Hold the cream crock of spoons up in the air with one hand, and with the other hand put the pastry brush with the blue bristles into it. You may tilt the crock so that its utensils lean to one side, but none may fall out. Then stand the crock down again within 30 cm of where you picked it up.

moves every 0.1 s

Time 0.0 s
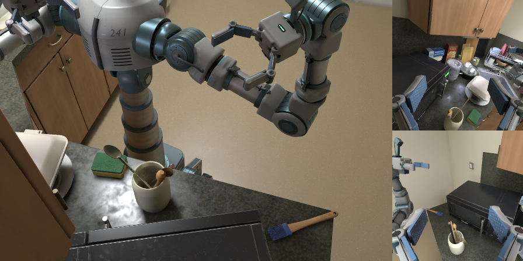C551 R430605400570516430429503429096e346660431 L513607374413513452450477583096e564678407

R499499502 L499498502
B497503500
B489512500
R502498503 B478523500
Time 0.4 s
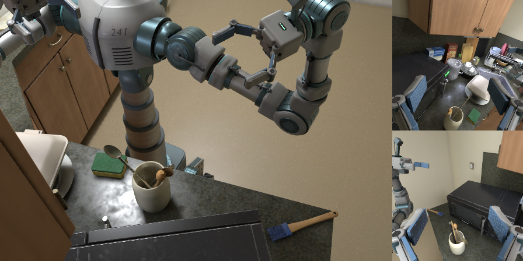C551 R431605401570516431429503429096e348660431 L514606375414513452450477583096e566678408

B469533500
B463540500
B460542500
B462539501
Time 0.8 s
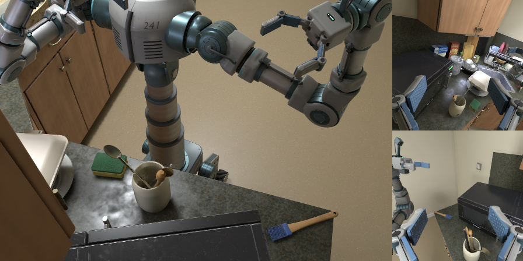C551 R458605408570517431429502429096e370660437 L540607382413512452450477583096e587678414

B467533501
B476523500
B487512500
hold
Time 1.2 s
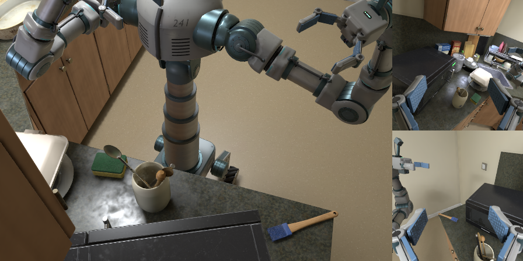C551 R471605412570517431429502429096e383661442 L554607386413512452450476583096e602677419

hold
hold
hold
hold
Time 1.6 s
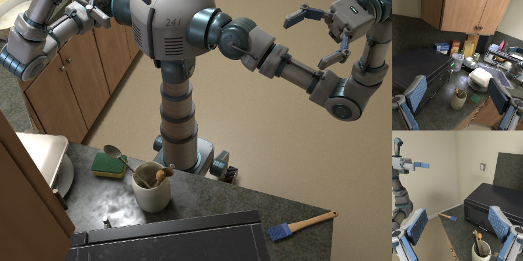C551 R466605413570516431429503429096e382661443 L549606387414513451450477583096e601677420

hold
hold
hold
hold
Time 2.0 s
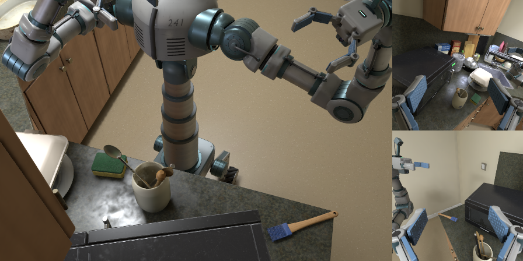C551 R469605411570517431429503429096e384660442 L552607385413512452450477583096e602678419

hold
R498508501501503500500 L498507500500501497467 B500500500
R499520497502507501500 L500519496501502494500
R501531492504511502500 L502531491502503492500
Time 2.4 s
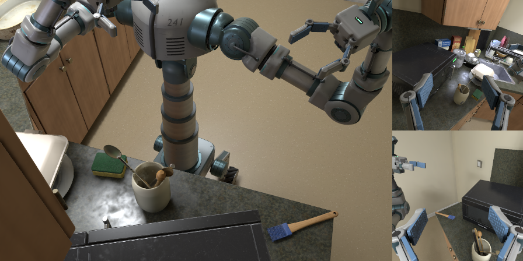C551 R468611410565519426425504434096e384662442 L552612384413518453450479584071e601680419

R502539490505513502500 L504539488503503489500
R502546490505515502500 L504545486503504487500
R501549490505516502500 L503549486503504486500
R501550489506517502500 L502550486503504485500e499518510
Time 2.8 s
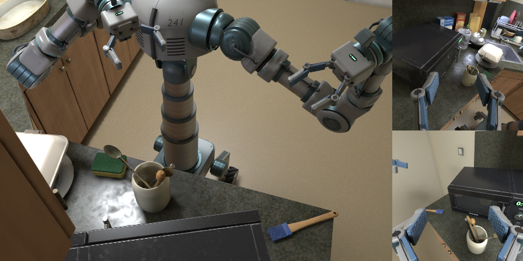C551 R469631404547526415412506453096e384668442 L553633377416536460452484586063e598689419

R501551489506517503500 L502549486504504485500e505514517
R502550490506517503500 L503549486504504485500e509508521
R502550490507517502500e508501496 L503549486503504485500e511504523
R501550490507517502500e502485497 L503549486503504485500e508503518
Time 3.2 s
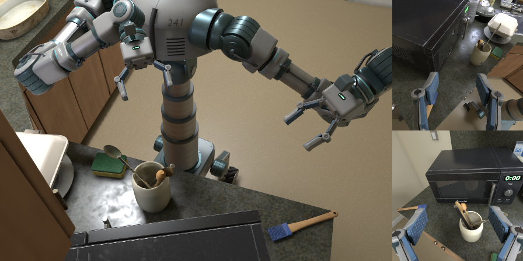C551 R471654399523535409403506478096e388673441 L555656370423555467455490589063e602693428

R500550489506517503500e503476496 L503549486503504485500e507501515
R500550489506516503500e510474493 L503549485503504486500e508498515
R501550490507516503500e517474491 L504549485503504486500
R501551490507517502500e524478489 L504549486503504485500
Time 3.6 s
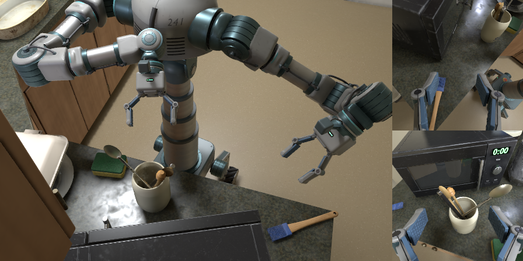C551 R471676393499544410400503503096e391662438 L556678363435572475459495591063e604693434

R501549491506517502500e530481488 L503549486503504485500
R500542492506514502500e529484490 L503550485504504486500
R500530494505510502500e524485493 L504548485503504486500e501497497
R499516498503506501500e514491496 L504547485502504485500e502488497
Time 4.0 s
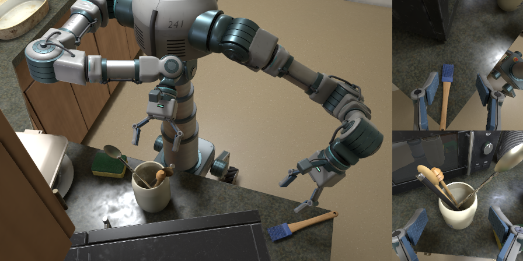C551 R471692390482549415402500521096e402655434 L558698357448584483464497593063e605692433

R499504502e506496499 L503545486502504486500
L502539489502503488500
L502530492501502491500
L501515495500501495500
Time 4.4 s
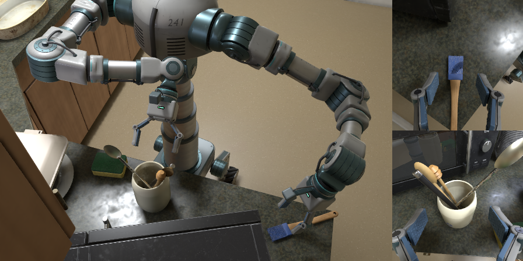C551 R471694390480550416403500523096e403654434 L559717352464592489470500595063e606686431

L500503499500500498500
hold
hold
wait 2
R499498502 L499497502
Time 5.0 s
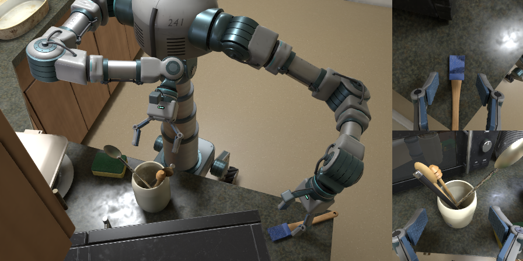C551 R471694390480550416403500523096e403654434 L559717351464593489469500595063e606685430

R499497502 L499496503
hold
hold
R500499501 L499499502500500500495
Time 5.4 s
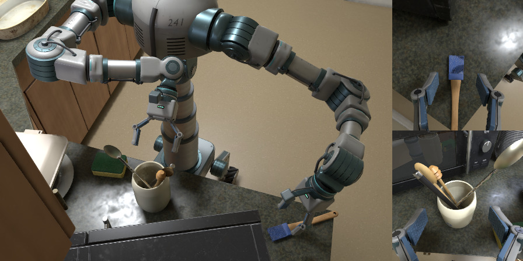C551 R471693390480550416403500523096e403654434 L559717352464593489469500595063e606685430

R499503495e502495500 L499503501
R497508489e503490500 L500509501
R496511484500500499500e501495500 L501513501
R496511480 L501515501
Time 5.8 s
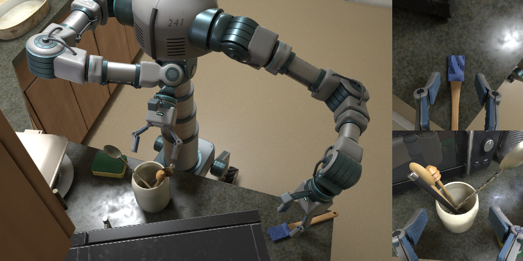C551 R471696386480550415403500523096e403651434 L559720352464593489469500595058e606686431

R495511479 L500516501
R494510479 L499516501
R495508482 L499513501
R496506486 L500510501
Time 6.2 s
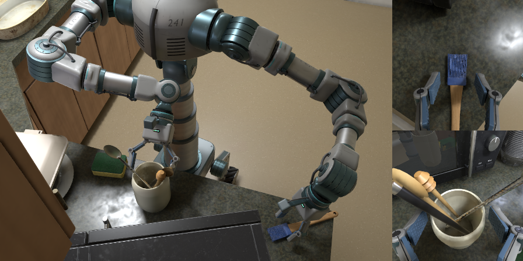C551 R469702375480550416403500523096e403654434 L559728351464593489469500595058e606688432

R497503491 L500506501499499500500
R498501494 L500504502
hold
R499499500
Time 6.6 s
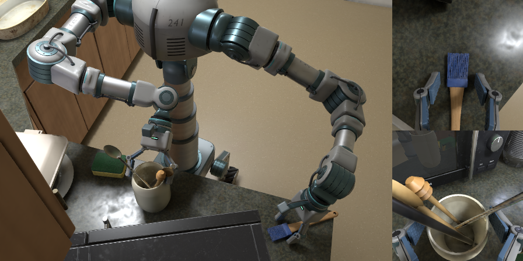C551 R468703372480550416403500523096e402655434 L560731351464593488469500595058e605689433

hold
R499498502500500500483 L499498502500500500463
R500498502
hold
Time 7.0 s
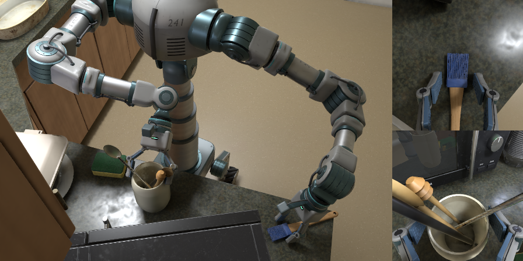C551 R468703372481550416403500523093e402655434 L560731351464593488469500595046e605689433

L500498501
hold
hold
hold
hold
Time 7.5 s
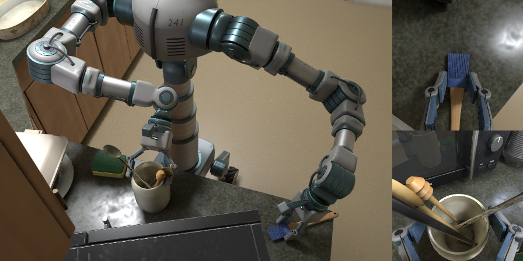C551 R468703372481550416403500523093e402655434 L560731351464593488469500595035e605689433

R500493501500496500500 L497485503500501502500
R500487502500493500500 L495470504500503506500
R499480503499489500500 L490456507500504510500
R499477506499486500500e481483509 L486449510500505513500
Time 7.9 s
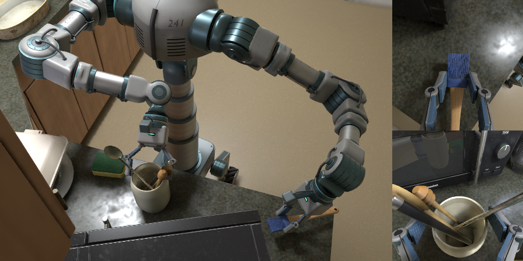C551 R468698372491550414401500510093e398653436 L557717352454588489473497596035e605689432

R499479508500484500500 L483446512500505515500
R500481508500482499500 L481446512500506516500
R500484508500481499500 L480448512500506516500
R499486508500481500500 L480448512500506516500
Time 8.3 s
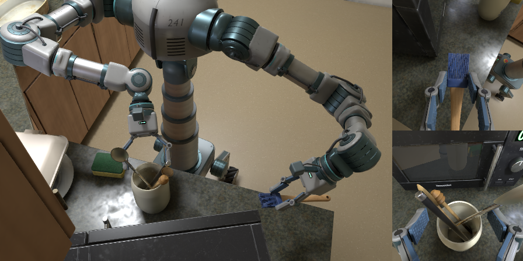C551 R468691375514550414401500483093e386647442 L549695357434575493482492598035e604689430

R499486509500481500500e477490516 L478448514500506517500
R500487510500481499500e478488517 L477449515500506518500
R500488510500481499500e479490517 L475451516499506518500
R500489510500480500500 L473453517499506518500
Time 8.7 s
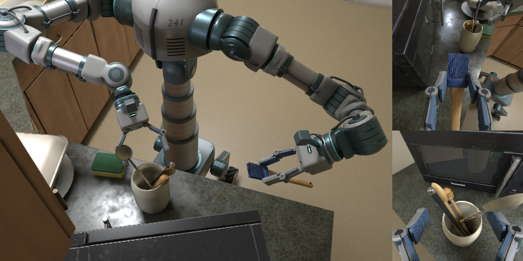C551 R468686378535550421408500460092e376642450 L540677362419559499491490599035e603687427

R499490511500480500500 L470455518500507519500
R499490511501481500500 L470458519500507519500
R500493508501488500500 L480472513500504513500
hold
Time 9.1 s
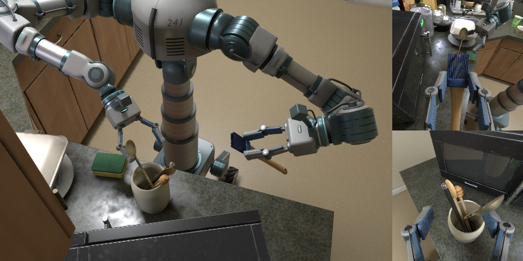C551 R468683382554550432422500438079e370637456 L529660368408538506502490599035e602688424

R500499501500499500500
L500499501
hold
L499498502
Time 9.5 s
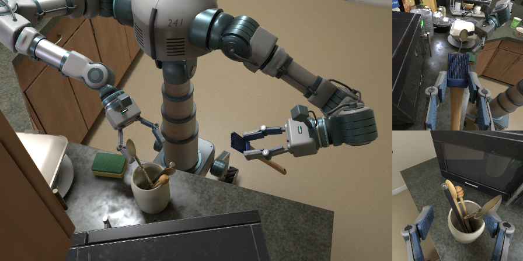C551 R468683382554550433422500438079e370636456 L529660368407537506502489599035e602688424

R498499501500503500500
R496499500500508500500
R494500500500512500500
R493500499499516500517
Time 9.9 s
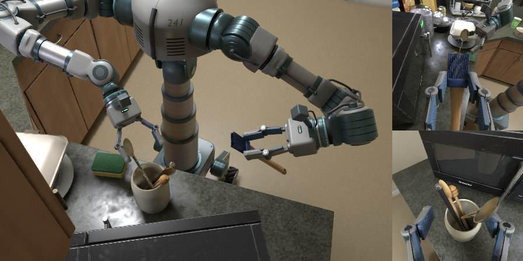C551 R466684381545551426414500449079e371639455 L529660368407537506502489599035e602688424

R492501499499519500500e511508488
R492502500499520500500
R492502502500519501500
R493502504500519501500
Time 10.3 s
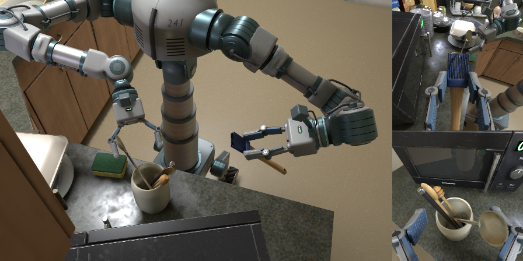C551 R463685381522550416403500475096e375642450 L529660368407537506502489599035e602688424

R495503508500519500500e522501484
R498506515500518500500e523500484
R504509518500515501500e528504482
R511513518500513501500e532507480
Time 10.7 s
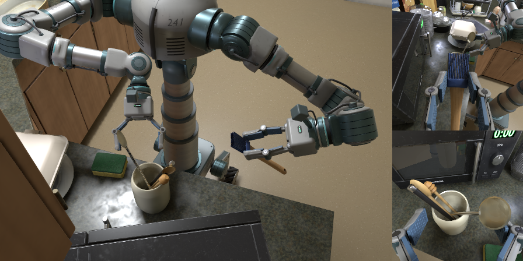C551 R463688386501550413400500499096e384643444 L529660368407537506502489599035e602688424

R516514513500510500500
R517513507500507500500
R512508504500505500500
hold
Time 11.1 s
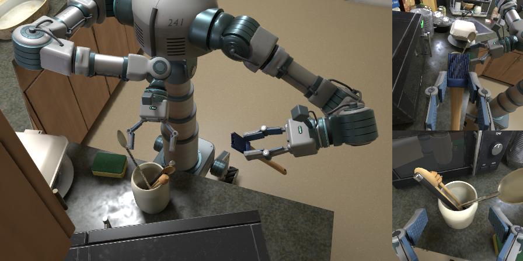C551 R470693388492550414400500509096e395647438 L529660368407537506502489599035e602688424

hold
hold
hold
hold
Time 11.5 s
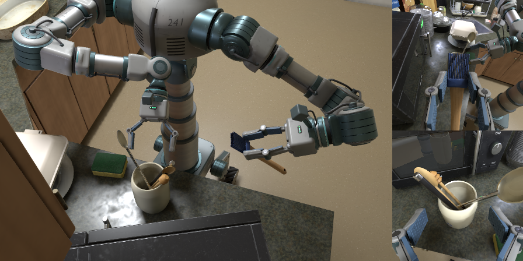C551 R469693389492550414400500509096e396647438 L529660368407537506502489599035e602688424

R500505496
R499511490500502500500
R498515485500503500500
R498515481
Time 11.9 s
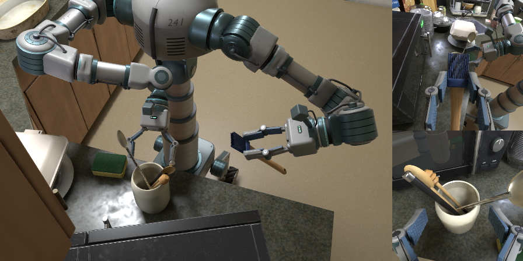C551 R469699383490550414401500512096e397650436 L529660368407537506502489599035e602688424

R497512479499502501500
R497509479e506506497
R497505482e504503497
R497503485e503503499
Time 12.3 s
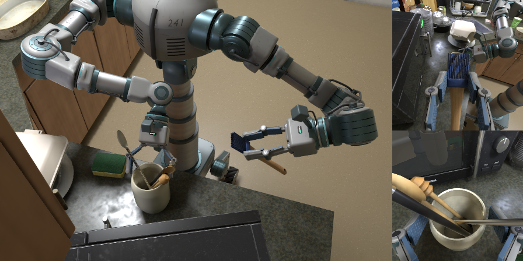C551 R468703375488550414401499513096e399653436 L529660368407537506502489599035e602688424

R498501490500500499500e502502499
R499500494
R499498497
hold
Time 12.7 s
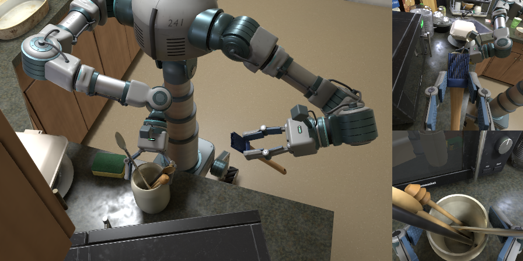C551 R467703371488550414401500513096e399653435 L529660368407537506502489599035e602688424

hold
R499498502500500500483
hold
hold
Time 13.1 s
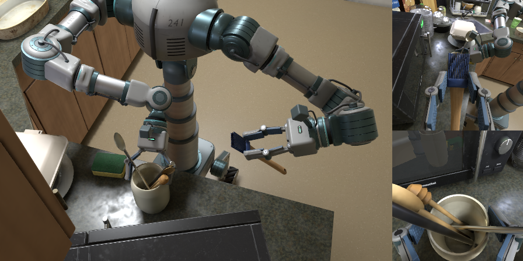C551 R468703371488550414401500513093e399653435 L529660368407537506502489599035e602688424

hold
hold
hold
R500493502500497500500 L496495503500501501500
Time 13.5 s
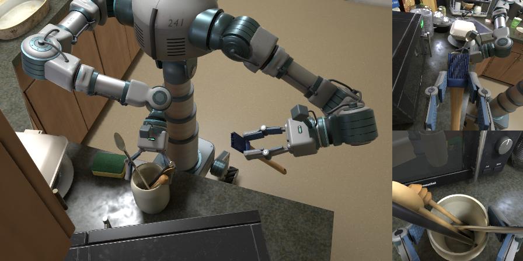C551 R468703371489550414401500513093e399653435 L529660368407537506502489599035e602688424

R500486502500493500500 L492491505500501503500
R500479503499489500500 L486487507501502505500
R499477506499487500500 L483485509501502506500
R499475509500484500500 L480482509501502506500
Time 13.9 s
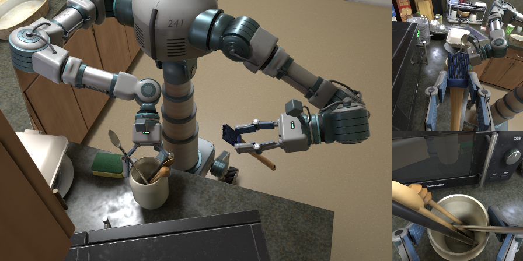C551 R468696372503550413400500496093e392649439 L523655370405530509506488599035e601687423

R500476510500483500500e478483514 L478480510501503507500
R500479510499482500500e478486515 L478480510501503508500
R500482510499482500500e479490515 L478481510501503509500
R499484510500481500500e480490516 L478481510502503509500
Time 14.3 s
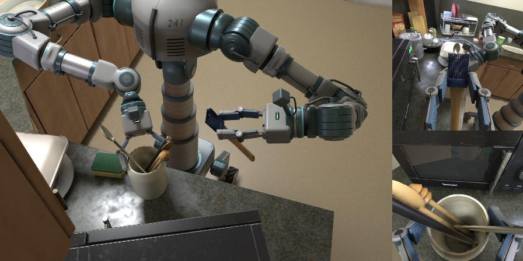C551 R468689375527550418405500469093e381643446 L513647373403519514512487599035e601684420

R499484511500481500500e480489517 L478480510502503508500
R499486512500482500500e484487516 L478481510501503508500
R499487512499482500500e488485515 L478481510501503509500
R499488512499482500500e492482514 L478481510501503509500
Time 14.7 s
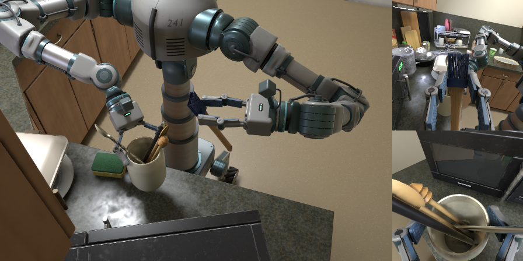C551 R468684379548550428417500444093e373638453 L504640377402507519518487597035e600680417

R499488513500482500500 L478482510501503509500
R499488513500482500500 L478482510501503509500
R499489513500482500500 L478482510502503509500
R499489512500482500500 L477483510502503509500
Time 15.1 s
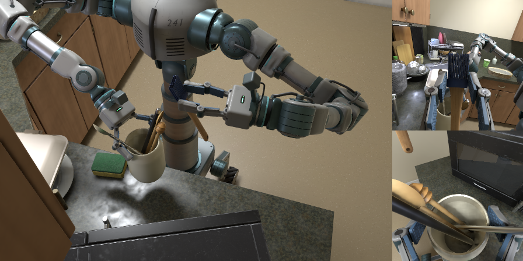C551 R468681384567550445436501423093e372626460 L494633380403494524525487596035e597678413

R499488512499482500500 L477483510501503509500
R498488512499483501500e541452507 L478484510501503510500
R498490513499483501500e534469503 L477485510502503510500
R498492513500482501500e526482499 L476487510502503509500
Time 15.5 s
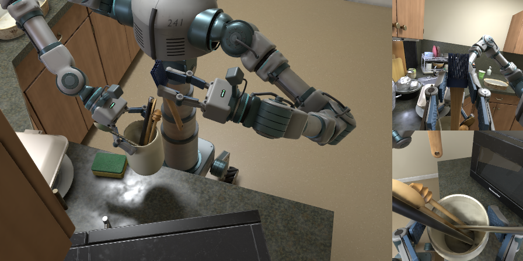C551 R467678389579549464459500409093e386606464 L484627383406480528531489594035e589684405

R497492513500482501500e519491496 L477488510501503509500
R497493513500484500500e514496495 L478491510501504510500
R498494512500487500500e510500494 L479494510502504510500
R499495509500490500500e507502494 L482498509501503508500
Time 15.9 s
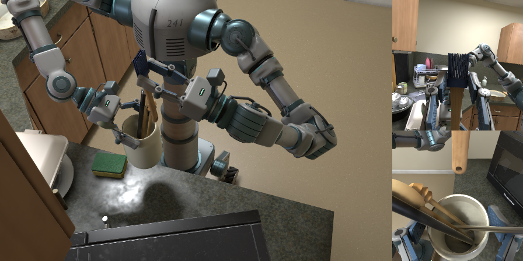C551 R466676393585550483480500402093e392603463 L474624387412466533537491592035e578691399

R500494507499493500500 L487501507501502507500
R500496505499496500500 L492504506501502505500
L495506505501502504500
L497504504
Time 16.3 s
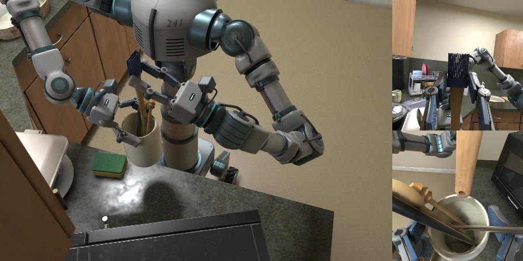C551 R466675394586550487485500401093e393603463 L471626388415460534540493591035e572698398

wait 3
L500498502
hold
R500497502
L500499503
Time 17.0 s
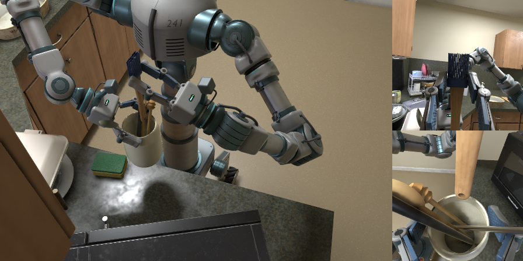C551 R467675394586550487485500401093e393603463 L471627388415459534541493591035e571699399

hold
hold
hold
L498505502500500499500
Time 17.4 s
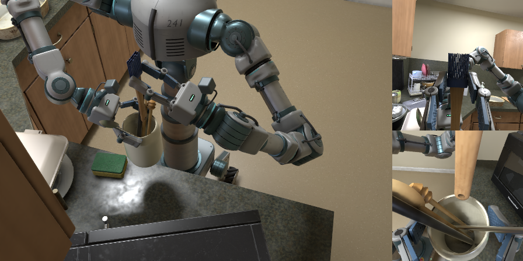C551 R467675394586550487485500401093e393603463 L471627388415459534541493591035e571699399

L498513502500500498500
L499522503
L500527503499500499500
L502529503
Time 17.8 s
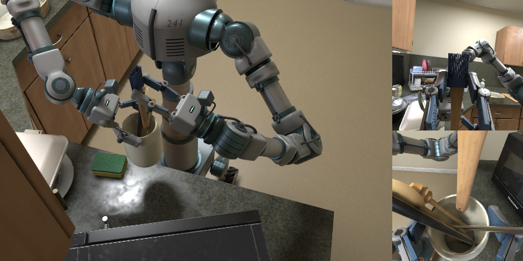C551 R467675394586550487485500401093e393603463 L471636388414461534540492591035e573704403

L504528502
L504529502
L503529503
L502529504
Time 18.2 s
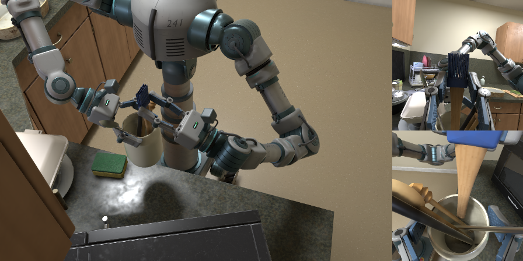C551 R467675394586550487485500401093e393603463 L473651389414461534540492591035e575711410

L501528504
L500525503
L500521503
L500515503
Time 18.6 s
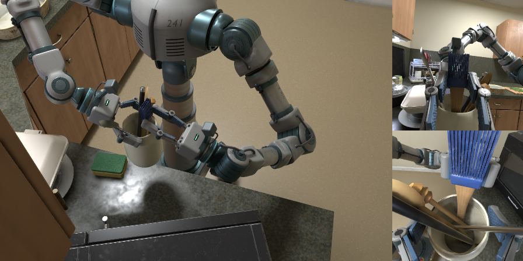C551 R467675394586550487485500401093e393603463 L473662389414461534540492591035e575717417

L500510503
L500505503
hold
L499498502
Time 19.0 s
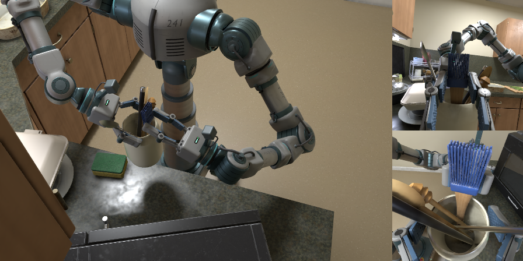C551 R467675394586550487485500401093e393603462 L474665389414461534540492591035e575719418

hold
L499498502500500500515
hold
L500498502
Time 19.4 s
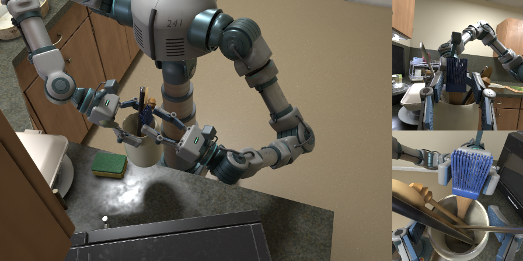C551 R467676394586550487485500401093e393603462 L473665389414461534540492591051e575719418

hold
L501499501
L507502499e505497502
L515505496
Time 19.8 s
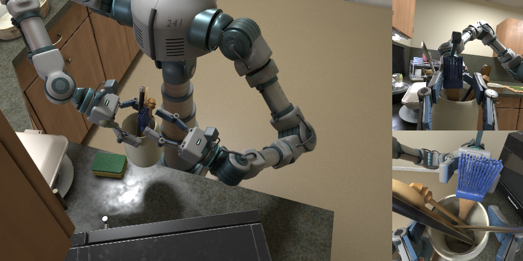C551 R467675394586550487485500401093e393603462 L476666388414461534540492591050e576718419

L525509492
L532512490
L537511487500498500500
R499497502500501500500 L540507485500496500500
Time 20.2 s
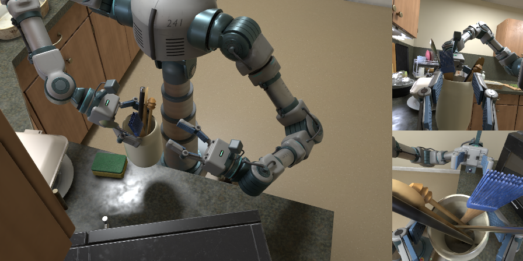C551 R467676394586550486485500401093e393603462 L490671382413462532538492592050e582717425

R499498500500504500500 L542500485500492500500
R500500498500509500500 L542494485500488500500
R500502495500514500500 L542491485499486500500
R500503493500517500500 L541489485499486500500
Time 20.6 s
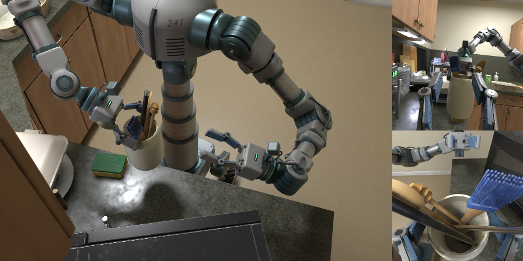C551 R467677392582550473469500405093e391603464 L509670375409462516521492598050e590715434

R499504492500518500500 L538490486500487501500
R499505492500519500500 L533491488500488501500e509497515
R500506492501519500500 L524492491500491501500
R501506494501518500500 L516493495500494500500
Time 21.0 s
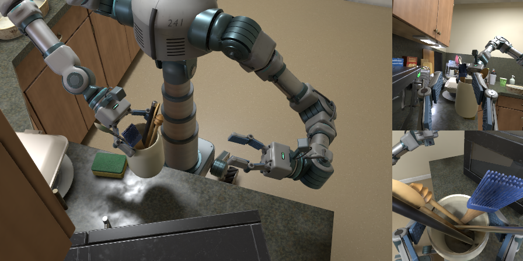C551 R468681387571550451444499417093e381610463 L522667370408462502505492600050e594713441

R501507494501518500500e459570485 L508496498500496500500
R498506493501519500500e471570484
R498505492500519499500e489554484
R500505493500518499500e503538483
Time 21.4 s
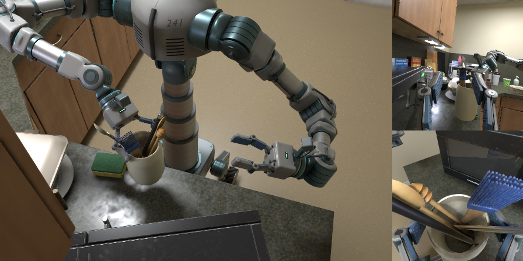C551 R467684383556552436425500434093e369637457 L523667369407462499503492600050e595713442

R502506493500519499500e510527482
R502507493499519500500e516518481 L501498502
R501507492499519500500e518515481
R501507492500518500500e521512481
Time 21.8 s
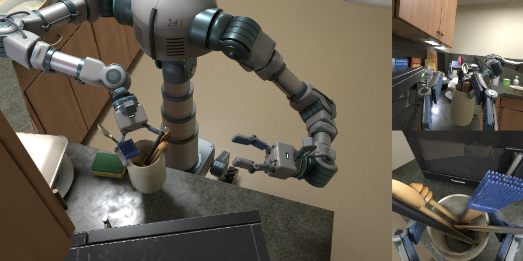C551 R467689378533551421408500461093e374647450 L523667369408462500503492600050e595713442

R500509493500518500500e524511481
R500510493500519500500e526510481
R500511493500519500500e529510481
R501512494500518500500e530508482
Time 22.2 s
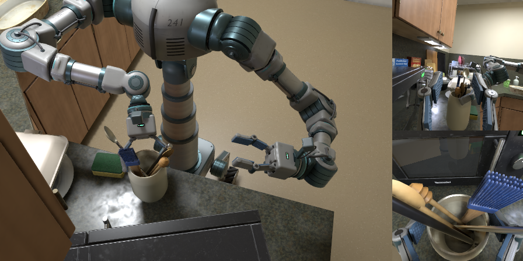C551 R467695374510551415401500489093e384652442 L523667369408462500503492600050e595713442

R501512495500517500500
R500511496501515500500
R500510497501511500500
R500509498500508501500
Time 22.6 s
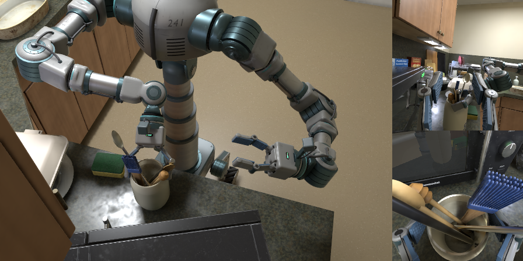C551 R468701371492552415400500509093e395656437 L524667369408462500503492600050e595713442

R499507499500506501500
R499504501500503500500
R500500502
R500499503500500500500
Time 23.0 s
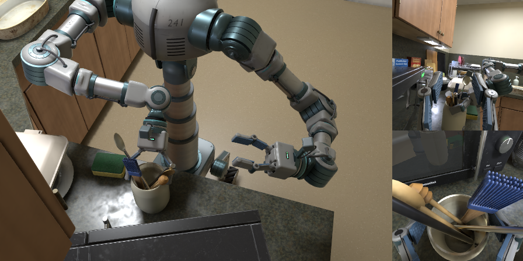C551 R468703371489551415401500513093e397658436 L523667369408462500503492600050e595713442

hold
hold
R500500501501500500510
hold
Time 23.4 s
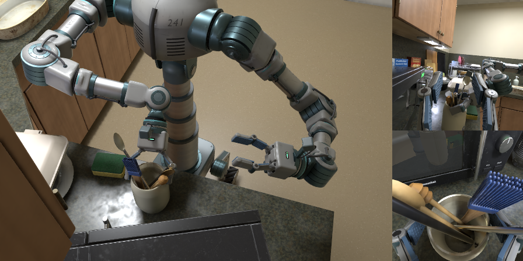C551 R468704371489552415401500513096e398658436 L523667369408462500503492600050e595713442

R500499503
R500497509
R501495516
R503492525
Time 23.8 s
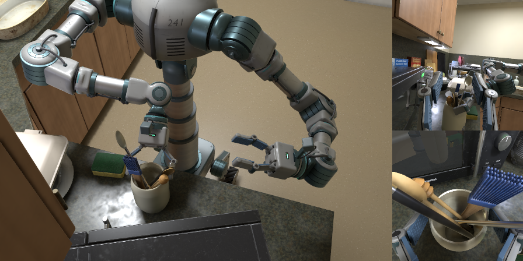C551 R468703375489552415401500513096e397658436 L523667369408462500503492600050e595713442

R504487532
R504480535e502488500
R504474534e504483500 Le500500498
R503474528e507477500
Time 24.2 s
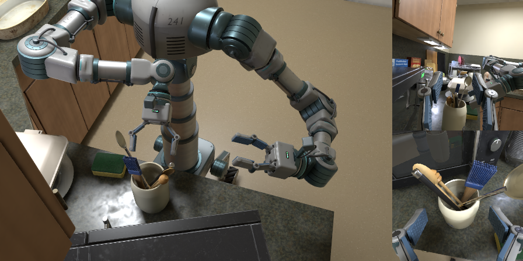C551 R470695389489552415401500513096e397653436 L523667369408462500503492600050e595713442

R502479520e507475501
R501484510e507480501
Re504493500
hold
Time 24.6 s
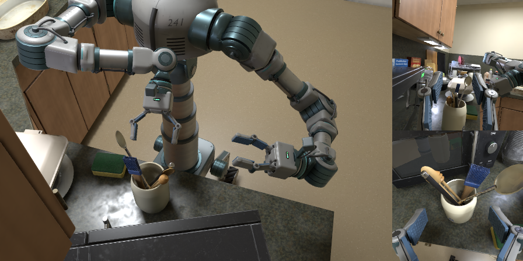C551 R471690393489552415401500513096e398646437 L523667369408462500503492600050e595713442

hold
hold
hold
hold
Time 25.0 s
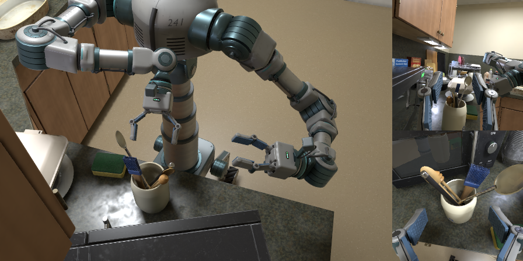C551 R471690393489552415401500513096e398646437 L523667369408462500503492600050e595713442

hold
hold
hold
hold
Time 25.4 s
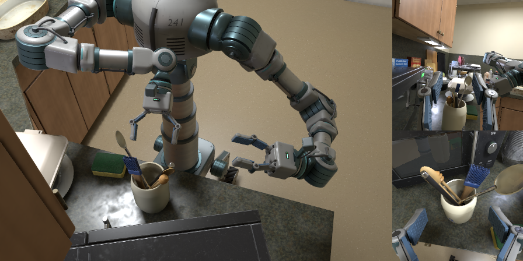C551 R471690393489552415401500513096e399646437 L523667369408462500503492600050e595713442

done
